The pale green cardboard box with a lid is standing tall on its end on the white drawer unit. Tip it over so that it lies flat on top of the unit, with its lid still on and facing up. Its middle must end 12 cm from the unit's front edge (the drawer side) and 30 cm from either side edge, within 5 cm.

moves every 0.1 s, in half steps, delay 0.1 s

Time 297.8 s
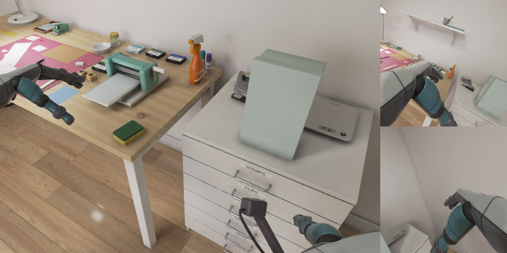C541 R561601307538559572592470476119t521486652i530630654m506630655e491685240 L426598390578560515511511401119t521513652i530370654m506370654e307653357

hold
Lt500502500i500497499m500499500
Lt500510496i500488494m500493496
Lt499519490i500478486m500483489
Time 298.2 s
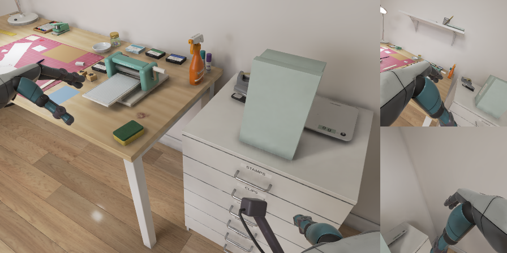C541 R561601307538559572592470476119t521486652i530630654m506630655e491685240 L426598390578560515511511401119t521517651i530367652m506368654e307653357

Lt501524485i500475480m500479486
Lt499521484i500482484m500481485
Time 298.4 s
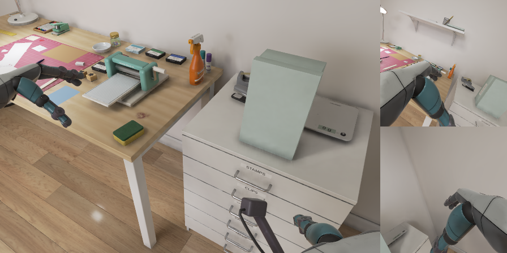C541 R561601307538559572592470476119t521486652i530630654m506630655e491685240 L426598390578560515511511401119t521532643i530351642m506354645e307653357

Lt501513488i500491491m500490490
Lt499506493i500496495m500491491
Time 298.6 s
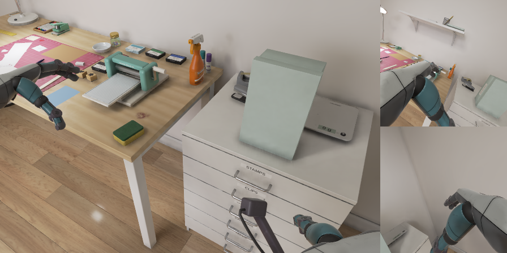C541 R561601307538559572592470476119t521486652i530630654m506630655e491685240 L425598390578560515511511401119t521543633i530342634m506345636e307653357

Lt497502497i500498497
Lt500500498i500501500m500499499
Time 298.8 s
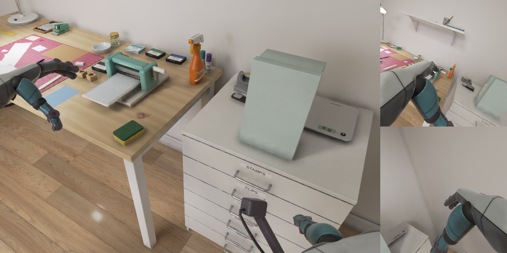C541 R561601307538559572592470476119t521486652i530630654m506630655e491685240 L426598390578560515511511401119t520545631i530341631m506341632e307653357

L511500510t501496502i500503503m500503503
L527498522t502497502i500502502m500501501
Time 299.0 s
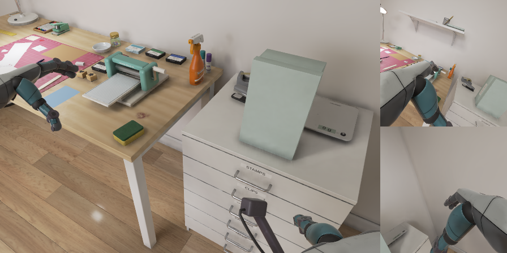C541 R561601307538559572592470476119t521486652i530630654m506630655e491685240 L426598390578560515511511401119t520544630i530342632m506341632e307653357

L547498541t500489508i500508505m500504502
L561496552500502500500t500499500i500501500m501500500
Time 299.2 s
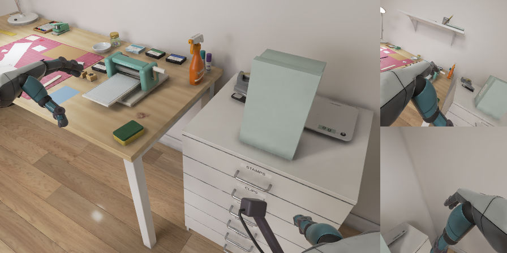C541 R561601307538559572592470476119t521486652i530630654m506630655e491685240 L429598393578560515511511401119t521542632i530343633m506342634e310653358

L570496561500504500500t500493504i500506503m500504502
L577496565498504499500t500503498i500497499m500500501e565488527
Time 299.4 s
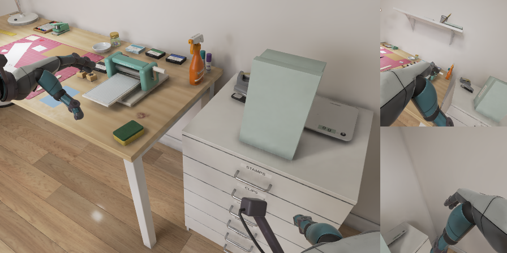C541 R561601307538559572592470476119t521486652i530630654m506630655e491685240 L436597399579560514509511401119t521538634i530347635m506344634e316653361

L583496568498506499500e566486528
L584496570498508499500e566486524
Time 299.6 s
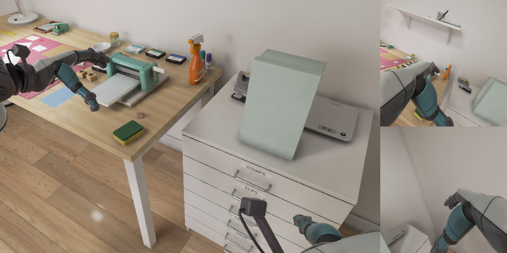C541 R561601307538559571592470475119t521486652i530630654m506630655e491685240 L446597408579561511507509401119t521538634i530345635m506344635e326651365

L584498570499510497500e568486520
L584498568499510497500e566482519
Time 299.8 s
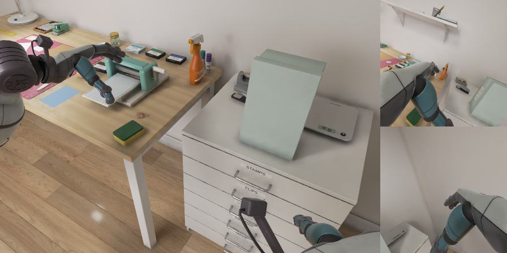C541 R561601307538559571592470475119t521486652i530630654m506630655e491685240 L455597415579561507503508400119t521540634i530344635m506344635e333649368

L585500567497512496500e566480519
L587500568497514496500
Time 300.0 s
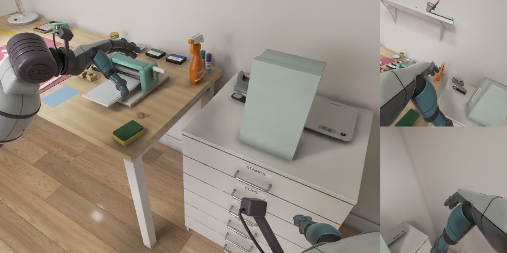C541 R561601307538559571592470475119t521486652i530630654m506630655e491685240 L462597420579561504499508400119t521540634i530344635m506344635e337648369

L588504566496516498500
L588504566496516498500
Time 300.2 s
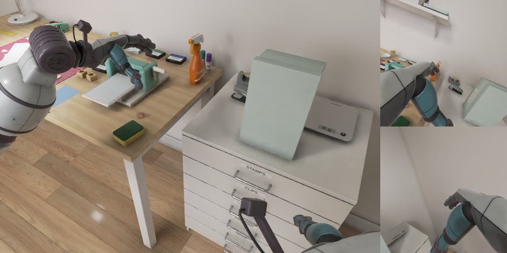C541 R561601307538559571592470475119t521486652i530630654m506630655e491685240 L474597429580560497492505400119t521540634i530344635m506344635e348643372

L589504564495518497500
L590506562495522497500
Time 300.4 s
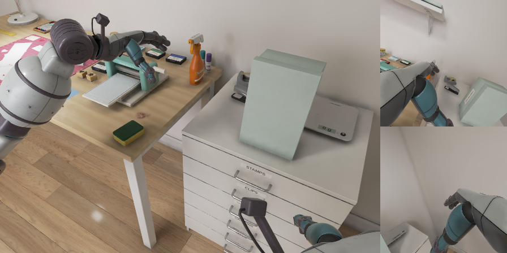C541 R561601307538559571592470475119t521486652i530630654m506630655e491685240 L483597435579560490485503401119t521540634i530344635m506344635e356640374

L593508559495522497500
L594510558495522497500
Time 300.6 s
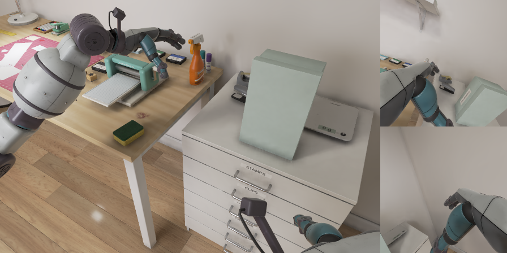C541 R561601307538559571592470475119t521486652i530630654m506630655e491685240 L493598441578559481476501403119t521540634i530344635m506344635e364634375

L597514552493524496500
L599518549493526496500
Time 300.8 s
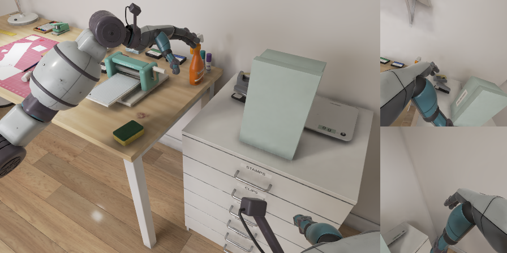C541 R561601307538559571592470475119t521486652i530630654m506630655e491685240 L503599446576558472467498406119t521540634i530344635m506344635e374628376

L596522541495524497500
L591522532496520498500
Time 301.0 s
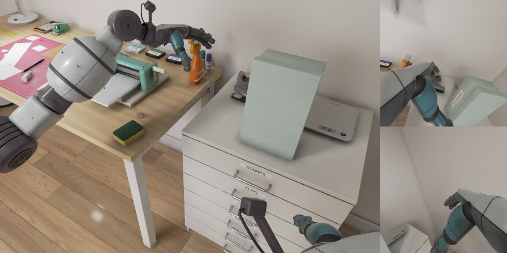C541 R561601307538559571592470475119t521486652i530630654m506630655e491685240 L513601450574556462457496410119t521540634i530344635m506344635e385620376

L586526520496516498500
L583530508497512496500
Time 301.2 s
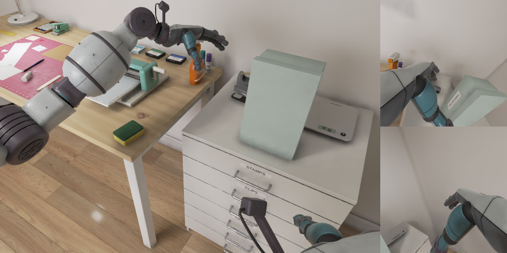C541 R561601307538559571592470475119t521486652i530630654m506630655e491685240 L522604452571555456450495413119t521540634i530344635m506344635e395611375

L578536496498508499500
L564536487
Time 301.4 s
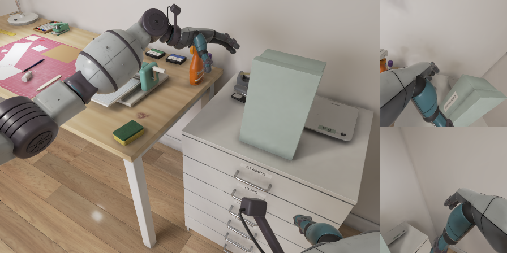C541 R561601307538559571592470475119t521486652i530630654m506630655e491685240 L528606452570554453447494415119t521540634i530344635m506344635e400607373

L546526485
L521516493
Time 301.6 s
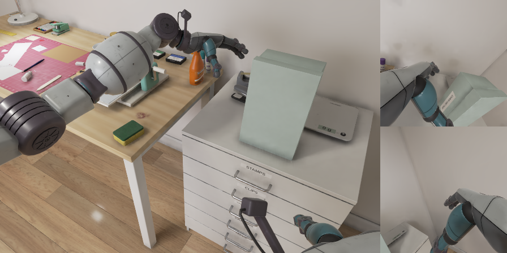C541 R561601307538559572592470476119t521486652i530630654m506630655e491685240 L535611450569554452447494416119t521540634i530344635m506344635e408602370

hold
hold
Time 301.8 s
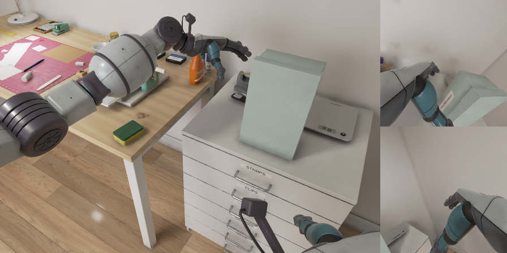C541 R561601307538559572592470476119t521486652i530630654m506630655e491685240 L536611450569554453447494415119t521540634i530344635m506344635e409602370

hold
L500500500
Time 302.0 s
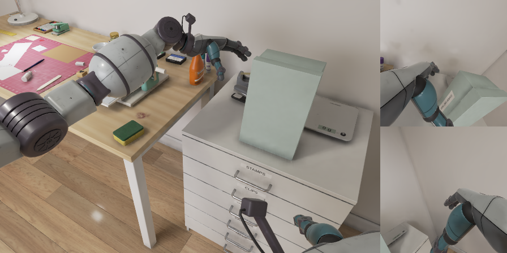C541 R561601307538559572592470476119t521486652i530630654m506630655e491685240 L536611450570554453447494415119t521540634i530344635m506344635e409602370

Lt500498501i500501500
L512510495t500496506i500504504m500504504
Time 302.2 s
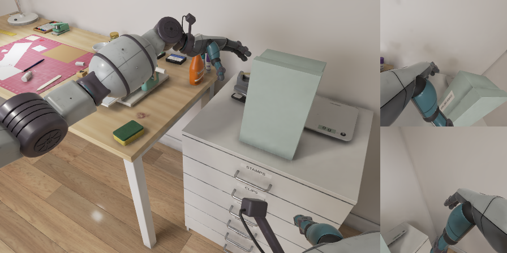C541 R561601307538559572592470476119t521486652i530630654m506630655e491685240 L536611450570554453447494415119t521540634i530345635m506344635e409602370

L526522484t500495506i500505504
L542534474t500495505i500504504m500505504
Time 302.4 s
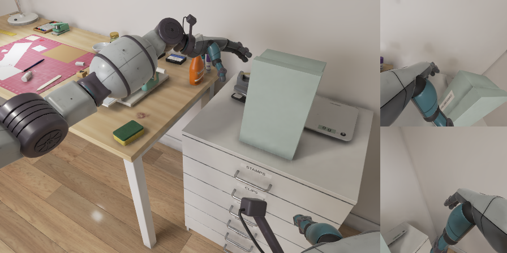C541 R561601307538559572592470476119t521486652i530630654m506630655e491685240 L538613449570554453447494415119t521536639i530348638m506347638e410602369

L552540468i500505504m500505504e525504481
L555540465t500498501i500504504m500505504e525496481
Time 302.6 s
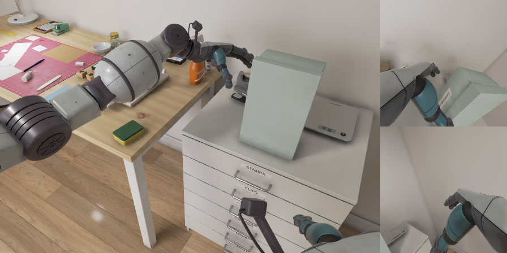C541 R561601307538559572592470476119t521486652i530630654m506630655e491685240 L543617445570554453447494415119t521534640i530350640m506350640e413603367

L550540467t500498501i500505504m500504504e524492483
L543530472i500505504m500504504e523488485
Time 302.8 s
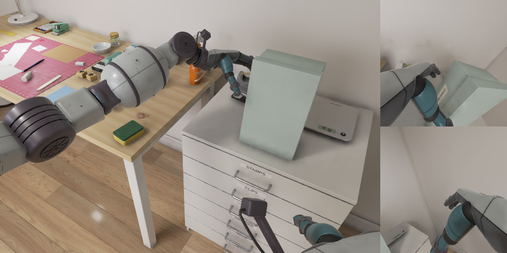C541 R561601308538559572592470476119t521486652i530630654m506630655e491685240 L549621442570554453447494415119t521532641i530353642m506353643e416602365

L530526479t500498501i500506504m500505504e517492488
L520516487t500498501i500505504m500505504e511492492
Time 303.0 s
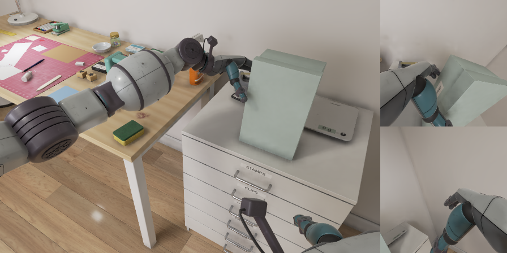C541 R561601307538559572592470476119t521486652i530630654m506630655e491685240 L552624439570554453447494415119t521531642i530357645m506355646e418601364

Lt500497502i500505504m500506504e504496496
Lt500496502i500505503m500506503
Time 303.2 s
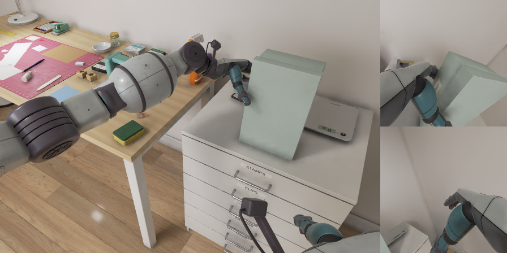C541 R561601307538559572592470476119t521486652i530630654m506630655e491685240 L553625439570554453447494415119t521530642i530359647m506358648e419600363

Lt500496503i500507504m500506504
Lt500495503i500501501m500505503
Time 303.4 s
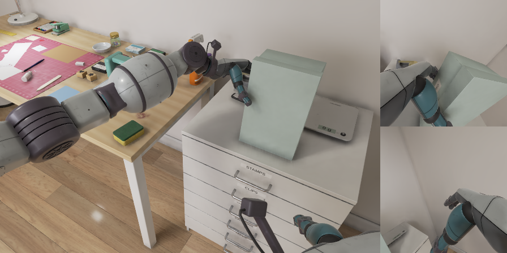C541 R561601307538559572592470476119t521486652i530630654m506630655e491685240 L553625439570554453447494415119t521526644i530363649m506363650e419600363

Lm500505503
Lt500496502m500506503
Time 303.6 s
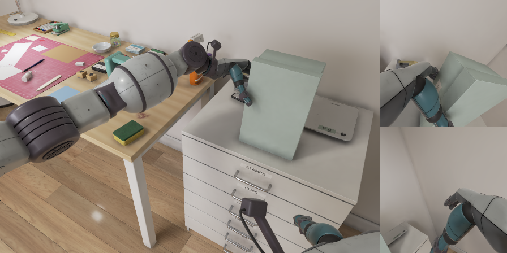C541 R561601307538559572592470476119t521486652i530630654m506630655e491685240 L553625439570554453448494415119t521524646i530363650m506366652e419600363

L500500500t500496502i500500499m500505502
Lt500496502m500505501
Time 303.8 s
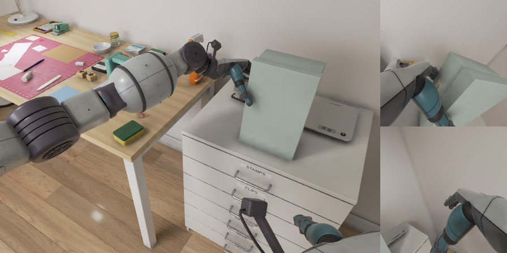C541 R561601307538559572592470476119t521486652i530630654m506630655e491685240 L553625439570554453448494415119t521522647i530362650m506369654e419600363

Lt500495502m500505500
Lt501496503m500505500
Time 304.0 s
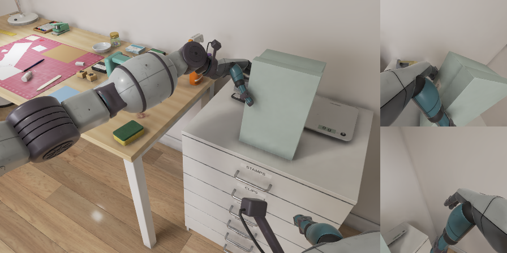C541 R561601307538559572592470476119t521486652i530630654m506630655e491685240 L553625439570554453447494415119t521519648i530363649m506372654e419600363

Lt501497502i500499499m500505500
Lt500496502i500499500m500506500
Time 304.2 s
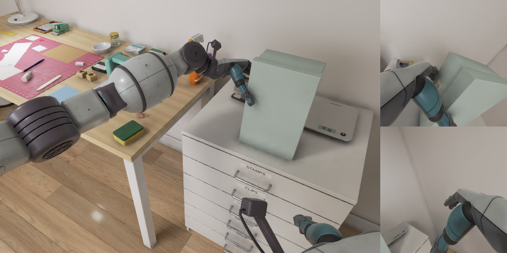C541 R561601307538559572592470476119t521486652i530630654m506630655e491685240 L553625439570554453447494415119t522518650i530363649m506374654e419600363

Lt500494501i500503501m500503500
Lt499482504i500512504m500507501
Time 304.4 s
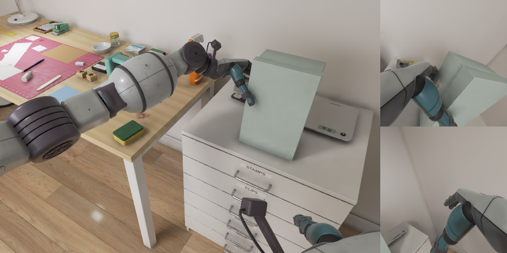C541 R561601307538559572592470476119t521486652i530630654m506630655e491685240 L553625439570554453448494415119t522517651i530362649m506374654e419600363

Lt500468504i500520505m500513501
Lt500463503i500522505m501518501
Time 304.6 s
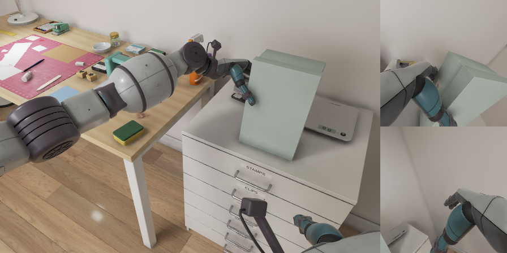C541 R561601307538559572592470476119t521486652i530630654m506630655e491685240 L553625439570554453448494415117t521509652i530369651m506374654e419600363

Lm501519500
Lt500463504i499526507m500526499
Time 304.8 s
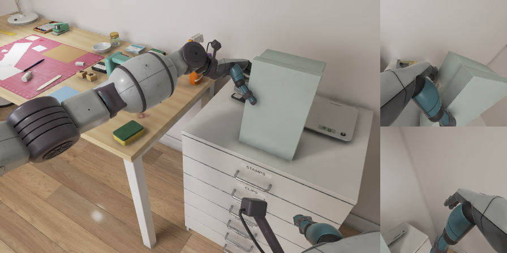C541 R561601307538559572592470476119t521486652i530630654m506630655e491685240 L553625439570554453448494415112t521505653i530370651m506374654e419600363

hold
Li499527507
Lm501523499
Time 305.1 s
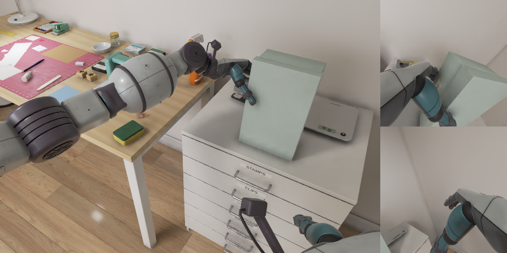C541 R561601307538559572592470476119t521486652i530630654m506630655e491685240 L553625439570554454448495415119t520511652i529368651m506376655e419600363

Lt502456505i500528507m501522499
hold
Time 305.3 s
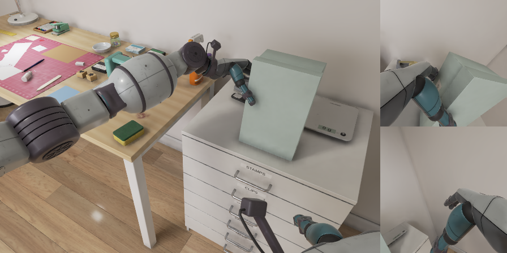C541 R561601307538559572592470476119t521486652i530630654m506630655e491685240 L553625439570554454448495415119t520512652i530366651m506376655e419600363

L499494497
L498486495
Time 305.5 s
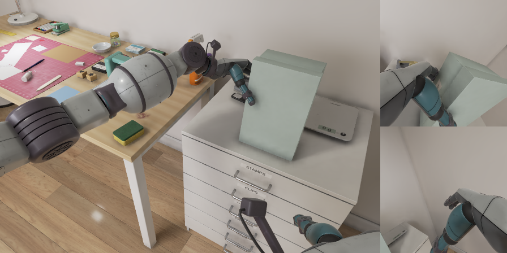C541 R561601307538559572592470476119t521486652i530630654m506630655e491685240 L553625439570554453448495415119t520513652i530365651m506376655e418601363

L496476494500500500500e480502514
L495472493e476500517
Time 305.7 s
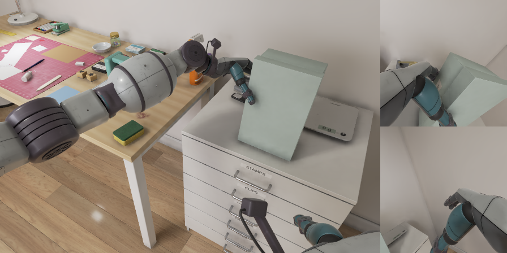C541 R561601307538559572592471476119t521486652i530630654m506630655e491685240 L553623438570554454448494415119t520513652i530365651m505376655e416601365

L494476495i498530507e482500514
hold
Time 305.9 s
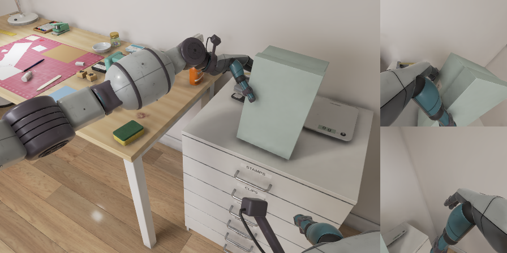C541 R561601307538559572592470476119t521486652i530630654m506630655e491685240 L553620437570554454448495415119t520513652i530365651m505376655e414601366

L500498500t503455505
hold
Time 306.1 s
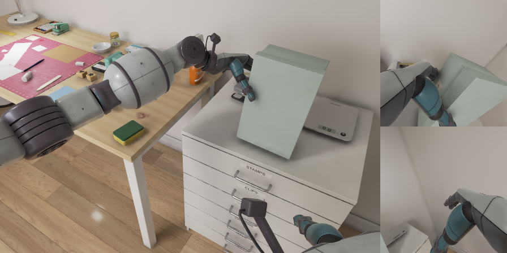C541 R561601307538559572592470476119t521486652i530630654m506630655e491685240 L553620437570554454448495415119t520513652i530365651m505376655e414601366

hold
Lt503455505
hold
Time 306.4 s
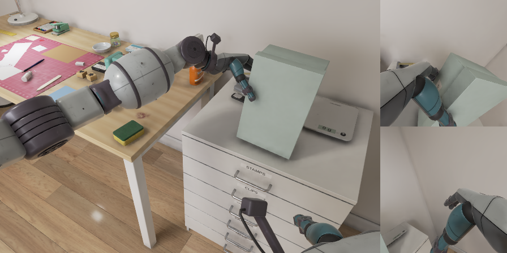C541 R561601307538559572592470476119t521486652i530630654m506630655e491685240 L553620437570554454448495415119t520513652i530365651m505376655e414601366

Lt504455505
hold
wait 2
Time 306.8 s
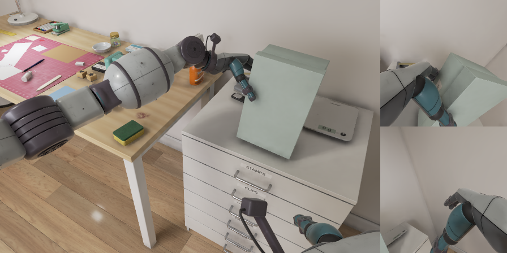C541 R561601307538559572592470476119t521486652i530630654m506630655e491685240 L553620438570554454448495415119t521513652i529365651m505376655e414601366

Lt503455505
hold
Li498530507
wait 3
Lt502456505
hold
hold
L500500500498500499500
L496502498494496499500
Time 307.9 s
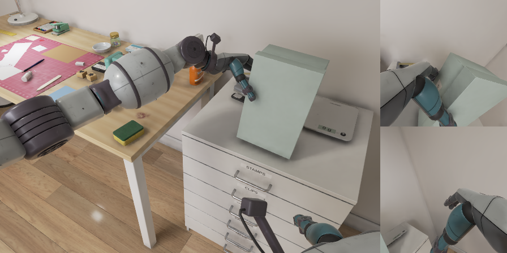C541 R561601307538559572592470476119t521486652i530630654m506630655e491685240 L553620438570554453448494415119t521513652i529365651m505376655e414601366

L493504496488490496500
L487500494480484495500
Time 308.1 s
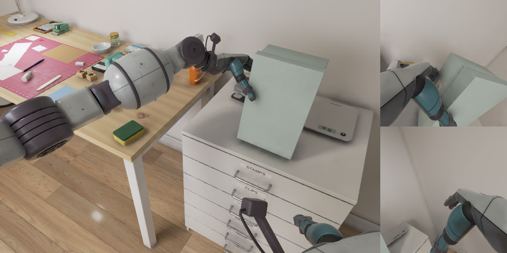C541 R561601307538559572592471476119t521486652i530630654m506630655e491685240 L552620437572552454451491413119t521513652i529365651m505376655e412604367

L487494487475482492500
L484490483473480491500m502522499
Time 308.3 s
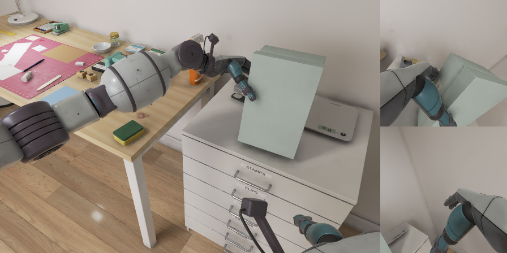C541 R561601307538559572592470476119t521486652i530630654m506630655e491685240 L551620437575548455455486412119t521513652i529365651m505376655e409606368

L482494478473480491500
L481496475471478490500
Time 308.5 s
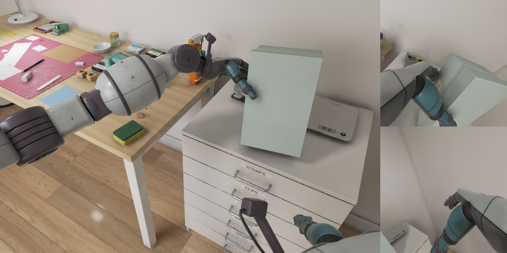C541 R561601307538559572592471476119t521486652i530630654m506630655e491685240 L549619434581540457463477410119t521513652i529365651m505376655e401614371

L483500476469478491500
L484504474469478491500
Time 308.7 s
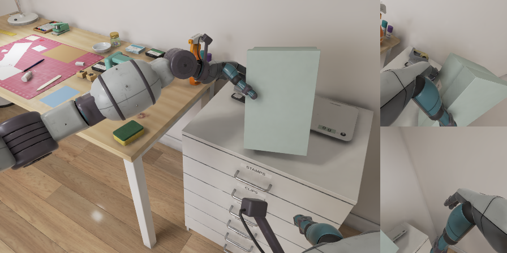C541 R561601307538559572592470476119t521486652i530630654m506630655e491685240 L548618432586533460470469410119t521513652i529365651m505376655e396618372

L485508472470480492500
L485510472470480492500e468540497
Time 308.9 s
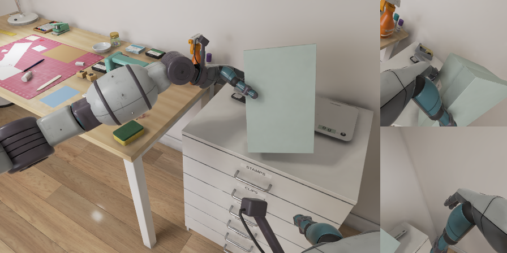C541 R561601307538559572592471476119t521486652i530630654m506630655e491685240 L546619430589528463475462411119t521513652i529365651m505376655e394620372

L487512471470478492500e474540494
L486518469470478492500t501456505e478544491
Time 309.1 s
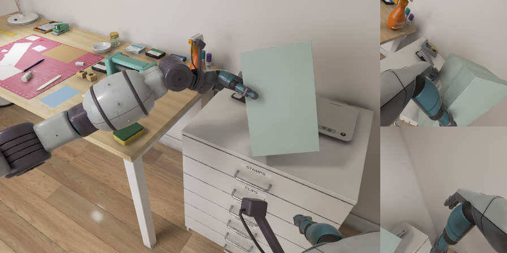C541 R561601307538559572592471476119t521486652i530630654m506630655e491685240 L545620427593521469483451414119t521513652i529365651m505376655e390627372

L489518468471478490500e483546485
L489520468471478490500i499529507
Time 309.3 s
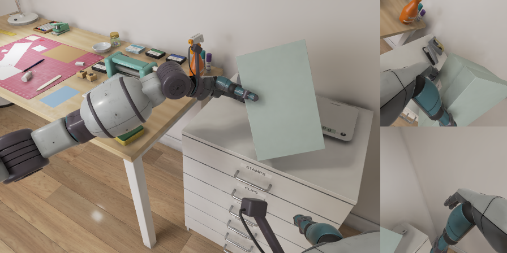C541 R561601307538559572592471476119t521486652i530630654m506630655e491685240 L543622424596516476489443419119t520513652i529365651m505376655e388632370

L490520466471478490500t502456505
L493524465470480492500
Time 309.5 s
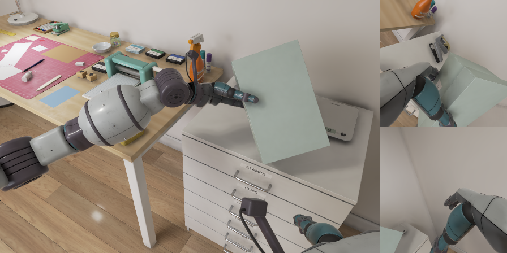C541 R561601307538559572592470476119t521486652i530630654m506630655e491685240 L542624420598511482494435424119t520513652i529365651m505376655e387637368

L494526466470480492500
L494528466470478492500
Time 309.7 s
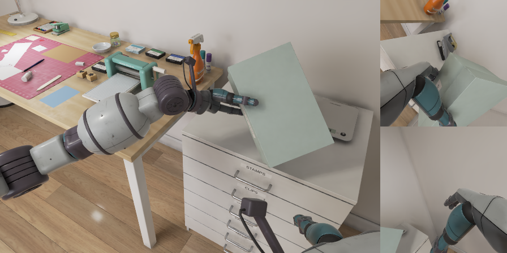C541 R561601307538559572592470476119t521486652i530630654m506630655e491685240 L542626418599508487496429429119t520513652i529365651m505376655e387639366

L494530468470476492500
L496530467471478490500e509544464
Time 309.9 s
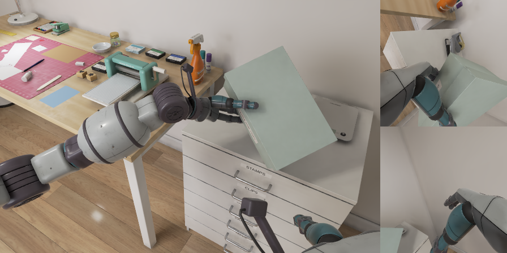C541 R561601307538559572592471476119t521486652i530630654m506630655e491685240 L541629415600504495500422437119t520513652i529365651m505376655e387645363

L498532468471478490500e511542463
L500534469472478493500t502457505i498529507e516542459
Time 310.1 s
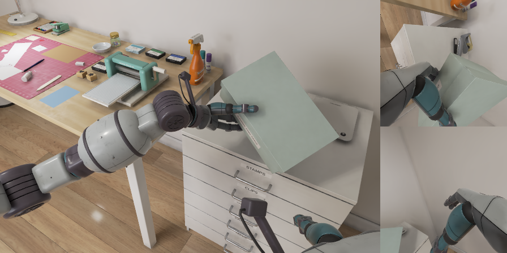C541 R561601307538559572592470476119t521486652i530630654m506630655e491685240 L540633411600500505503415448119t520513652i529365651m505376655e388651357

R500500500 L501536467472478493500e520542454
L502534470470478492500e520538454
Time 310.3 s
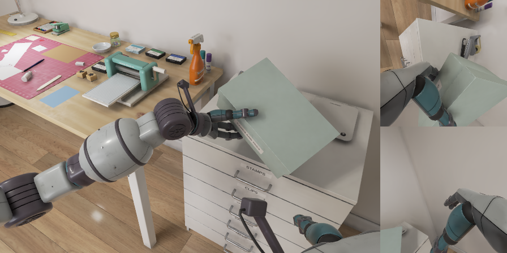C541 R561601307538559572592470476119t521486652i530630654m506630655e491685240 L540636408599499514505410457119t520513652i529365651m505376655e390656352

L503534470471476490500e524536452
L504536473471476490500e531538442
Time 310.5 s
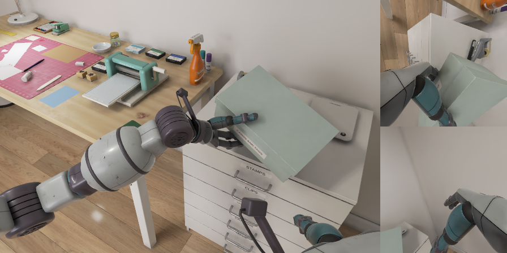C541 R561601307538559572592470476119t521486652i530630654m506630655e491685240 L540639406598498520505406465119t520513652i529365651m505376655e391658350

L509538473472478493500e551548411
L509542478472478493500e568550384
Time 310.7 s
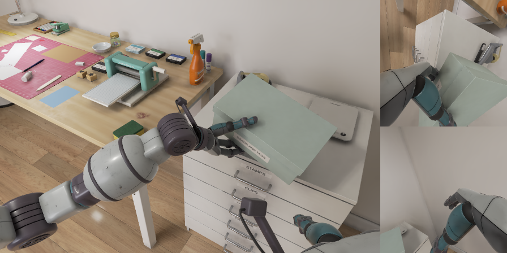C541 R561601307538559572592470476119t521486652i530630654m506630655e491685240 L540644403595498530505403478119t520513652i528365651m505376655e397664339

L510550480472478493500e574544374
L508552484477478493500e566532385
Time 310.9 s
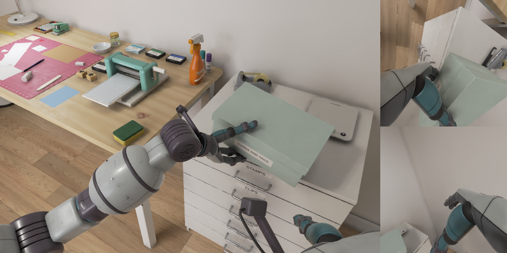C541 R561601307538559572592470476119t521486652i530630654m506630655e491685240 L541649402593499537504401489119t520513652i528365651m505376655e405669327

L507548486480482495500i499529507e555520402
L507536490487486496500e540508428
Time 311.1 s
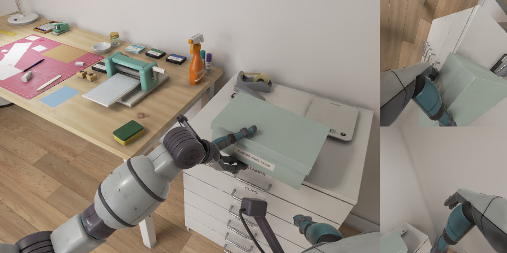C541 R561601308538559572592470476119t521486652i530630654m506630655e491685240 L541654401590501543503400496119t520513652i528365651m505376655e410671317

L505526494490490497500e526502452
L502512496m502523500e514502476
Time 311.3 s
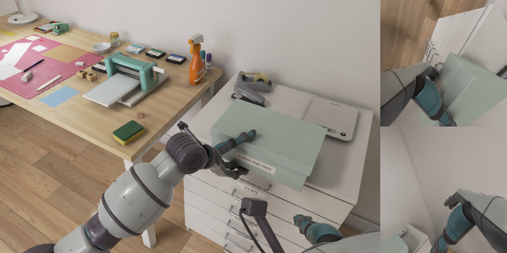C541 R561601307538559572592470476119t521486652i530630654m506630655e491685240 L542657400589501545502400500119t520513652i528365651m505376655e412671314

Lt501457505
Lt502457505
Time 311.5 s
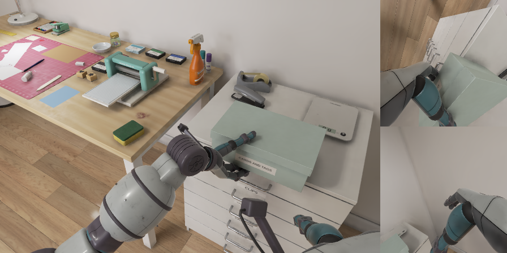C541 R561601307538559572592470476119t521486652i530630654m506630655e491685240 L542657400588502547502400501119t520513652i529365651m506376655e414672311

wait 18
Lt502468505i499521506m501517500
Lt500490503i500507503m500506501
Lt500501500i500500499m500499500
Li500501500
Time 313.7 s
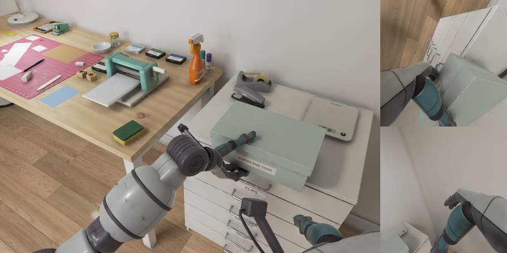C541 R561601307538559572592470476119t521486652i530630654m506630655e491685240 L542657400588502547502400501119t520517651i529363650m505376656e414672311

Lt500496501i500501500m500499500
L502502501t500496501i500499499
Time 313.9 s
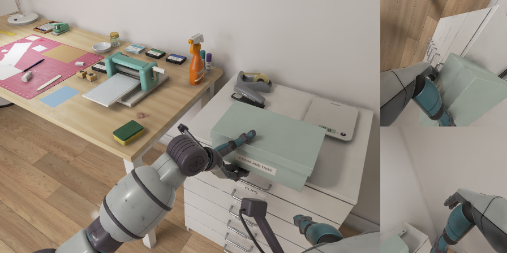C541 R561601307538559572592470476119t521486652i530630654m506630655e491685240 L542657400588502547502400501119t520518650i529363650m506374655e414672310

Lt500499500i500498498m500498500
Lt501505498i500494496m500492497
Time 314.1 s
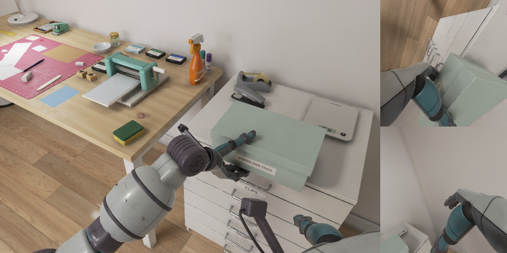C541 R561601307538559572592470476119t521486652i530630654m506630655e491685240 L542657400588502547502400501119t520517650i529363649m505374656e414672310

Lt501509495i500492495m500489495
L500500500t501510493i501493495m500489494
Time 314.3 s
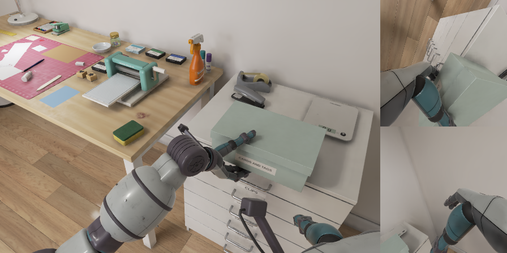C541 R561601307538559572592470476119t521486652i530630654m506630655e491685240 L542658400588502547502400501119t521521649i529358646m505367653e414672310

Lt500504497i501497498m500493496
Li501500500
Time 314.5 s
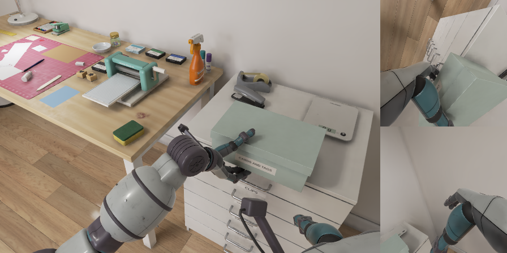C541 R561601307538559572592470476119t521486652i530630654m506630655e491685240 L542658400588502547502400501119t521526645i530356644m505362650e414672310

Lt503498501i500502501
Lt501499501i500503502
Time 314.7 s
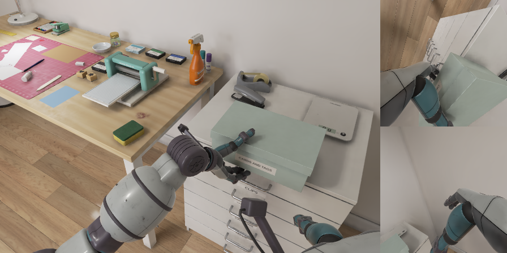C541 R561601307538559572592470476119t521486652i530630654m506630655e491685240 L542658400588502547502400501119t522525646i530356645m505360649e414672310

L497500496t500499500
L488500479i500503502
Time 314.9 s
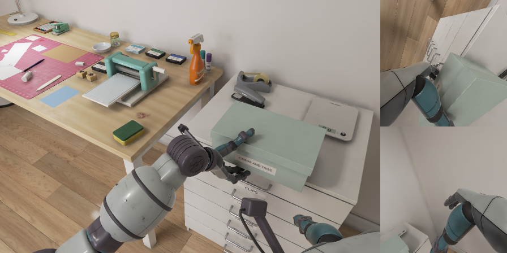C541 R561601307538559572592470476119t521486652i530630654m506630655e491685240 L542658400588502547502400501119t522525646i530358646m505360649e414672310

L478498458
L477488438500504500500
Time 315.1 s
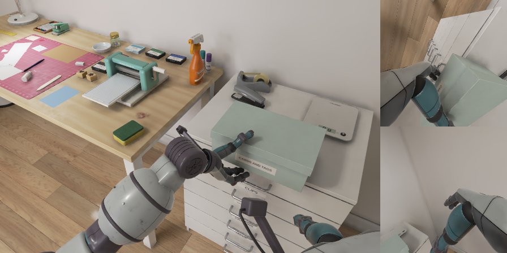C541 R561601308538559572592470476119t521486652i530630654m506630655e491685240 L540657395588502547502400501119t522524646i530360647m505360649e412674307

L483474431500508500500e482522473
L504452446501518498500e485500522
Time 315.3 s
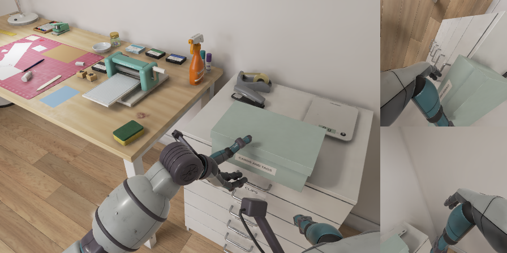C541 R561601307538559572592470476119t521486652i530630654m506630655e491685240 L538655388590502544502400501119t522524646i530360647m505360649e411677303

L522434473501524498500e491478569
L530432493500520500500e505464576
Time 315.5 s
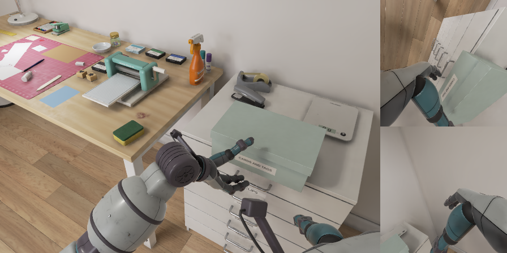C541 R561601307538559572592470476119t521486652i530630654m506630655e491685240 L540648384593501537501400500119t522524646i530360647m505360649e410675309

L526446502499512502500e514466554
L517464502e512478526
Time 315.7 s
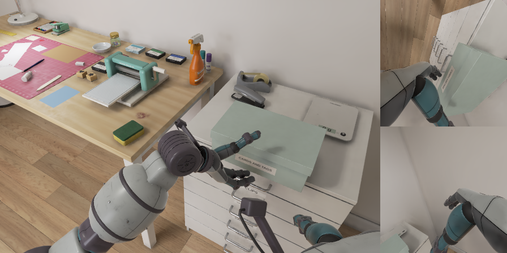C541 R561601307538559572592470476119t521486652i530630654m506630655e491685240 L542644384594502534501400501119t522524646i530360647m505360649e410673313

hold
hold
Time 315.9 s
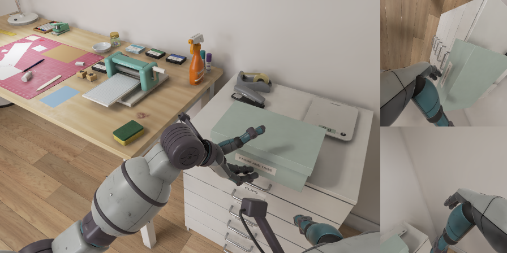C541 R561601307538559572592470476119t521486652i530630654m506630655e491685240 L544641384595502532502400501119t522524646i530360647m505360649e412670316

hold
L508502511
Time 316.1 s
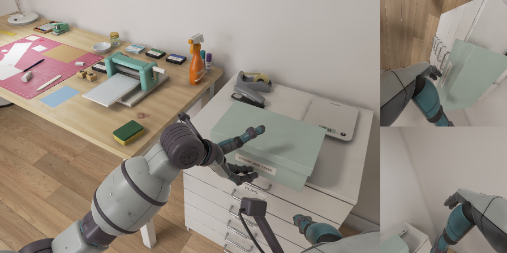C541 R561601308538559572592470476119t521486652i530630654m506630655e491685240 L544641384595502532502400501119t522524646i530360647m505360649e412670316

L517502524e505484522
L524500537e506476534
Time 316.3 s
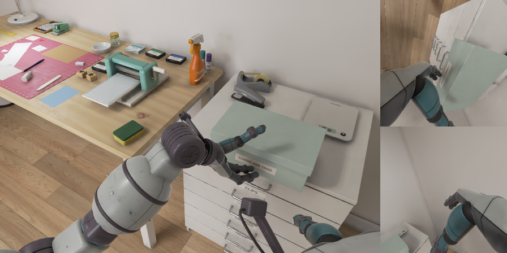C541 R561601307538559572592470476119t521486652i530630654m506630655e491685240 L545641386595502532502400501119t522524646i530360647m505360649e412669318

L526500546e507470539
L528500547e509466540
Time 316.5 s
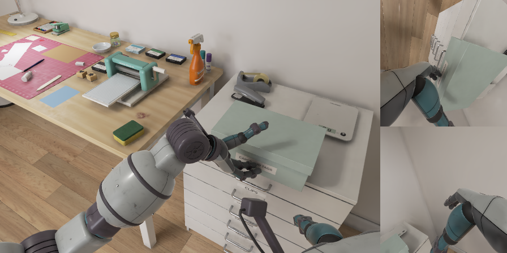C541 R561601307538559572592470476119t521486652i530630654m506630655e491685240 L548641391595502532501400501119t522524646i530360647m505360649e413665322

L528500547e508464542
L528500547e509462540
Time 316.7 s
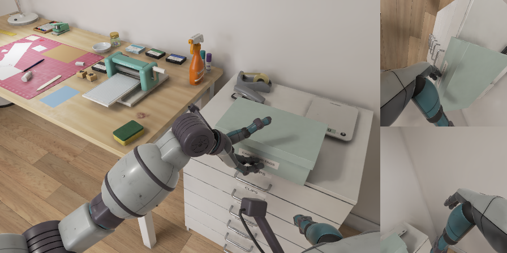C541 R561601307538559572592470476119t521486652i530630654m506630655e491685240 L551641396595502532501400501119t522524646i530360647m505360649e414662327

L529500545e510462538
L524500537e508466533
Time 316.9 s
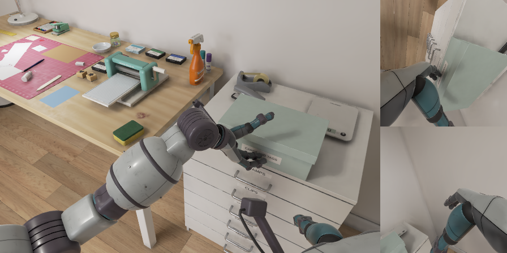C541 R561601307538559572592470476119t521486652i530630654m506630655e491685240 L554641401595501532501400501119t522524646i530360647m505360649e416657331

L517502529e505474525
L508500515e502486514
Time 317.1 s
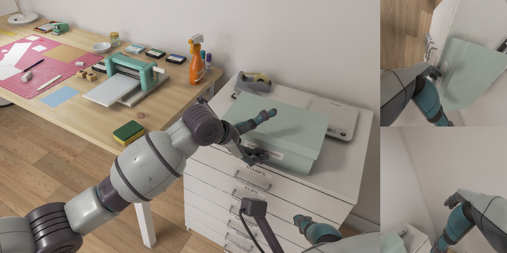C541 R561601307538559572592470476119t521486652i530630654m506630655e491685240 L556641404595502532501400501119t522524646i530360647m505360649e416654333

hold
Li500500501
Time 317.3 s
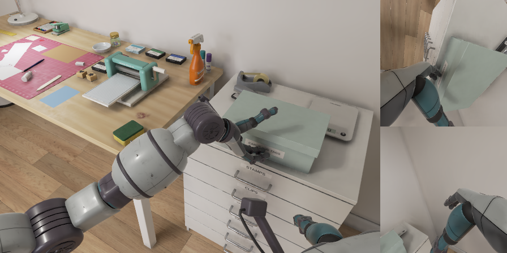C541 R561601307538559572592470476119t521486652i530630654m506630655e491685240 L557641405595502532501400501119t522524646i530360647m505360649e416654334

hold
L496500498
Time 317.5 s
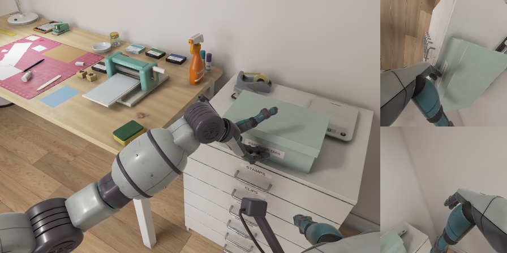C541 R561601307538559572592470476119t521486652i530630654m506630655e491685240 L556641405595502532502400501119t522524646i530359648m505360649e416654334

L476498490
L452494479e471540481
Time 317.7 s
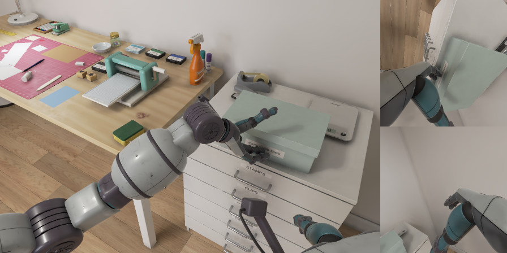C541 R561601307538559572592471476119t521486652i530630654m506630655e491685240 L555641404595502532502400501119t522524646i530360648m505360649e415655334

L429488472e461552474
L419482469e456552476
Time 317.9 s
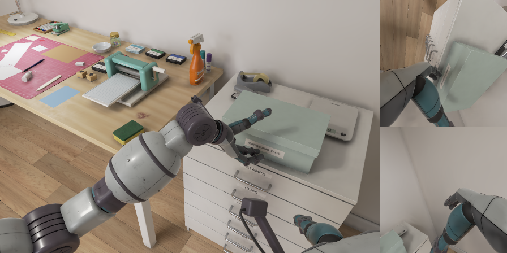C541 R561601307538559572592470476119t521486652i530630654m506630655e491685240 L548640401595502532502400501119t522524646i530360648m505360649e411661331

L416476472e455546482
L420472476e461538485
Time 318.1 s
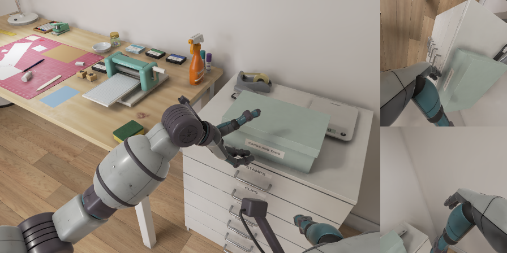C541 R561601307538559572592470476119t521486652i530630654m506630655e491685240 L539637398595502532502400501119t522524646i530360648m505360649e407666329

L430470483
L445474489
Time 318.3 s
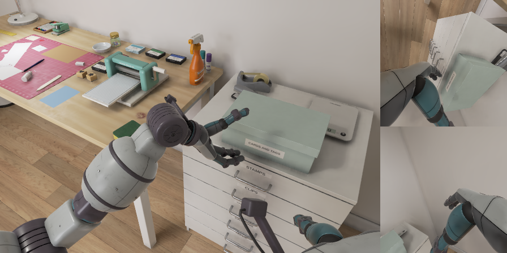C541 R561601307538559572592470476119t521486652i530630654m506630655e491685240 L531634396595502533502400501119t522524646i530360648m505360649e403669328

L470484494
hold
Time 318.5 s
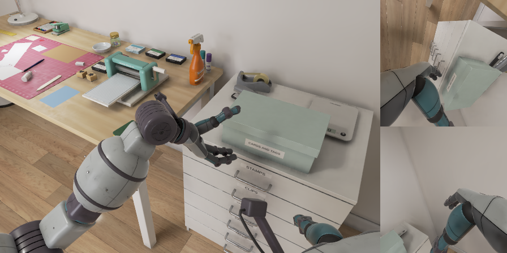C541 R561601307538559572592470476119t521486652i530630654m506630655e491685240 L527632395595502532502400501119t522524646i530360648m505360649e402670328

hold
hold
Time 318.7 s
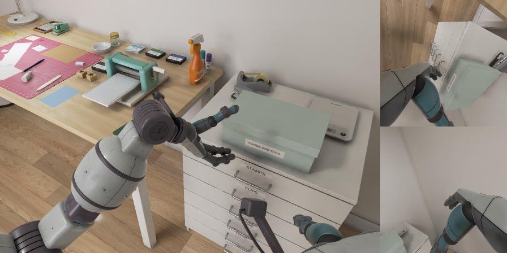C541 R561601307538559572592470476119t521486652i530630654m506630655e491685240 L527632395595502532502400501119t522524646i530360648m505360649e401670328

hold
hold
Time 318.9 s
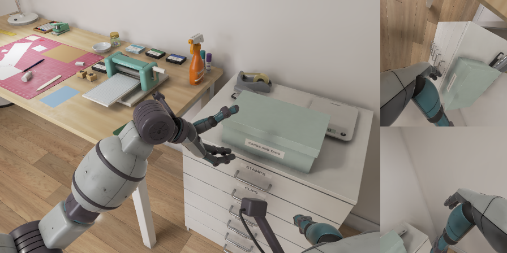C541 R561601307538559572592470476119t521486652i530630654m506630655e491685240 L527632395595502532502400501119t522524646i530360648m505360649e401670328

hold
hold
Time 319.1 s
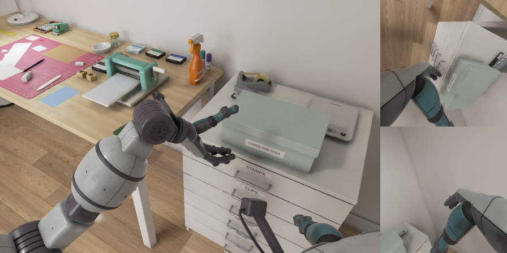C541 R561601307538559572592470476119t521486652i530630654m506630655e491685240 L527632395595502532502400501119t522524646i530360648m505360649e401670328

hold
hold
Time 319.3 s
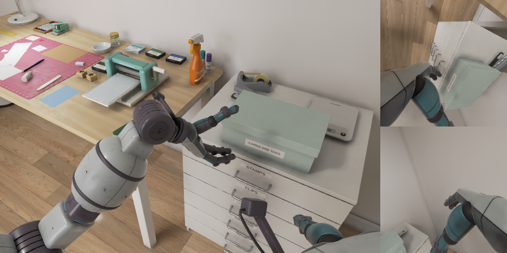C541 R561601307538559572592470476119t521486652i530630654m506630655e491685240 L527632395595502532502400501119t522524646i530360648m505360649e401670328

hold
hold
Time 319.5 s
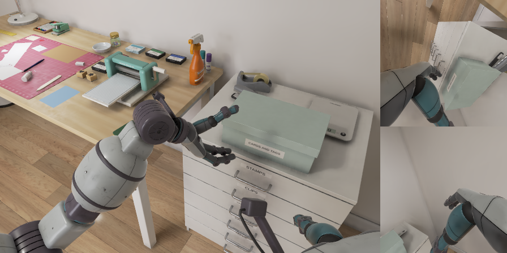C541 R561601307538559572592470476119t521486652i530630654m506630655e491685240 L527632395595502532502400501119t522524646i530360648m505360649e401670328

done
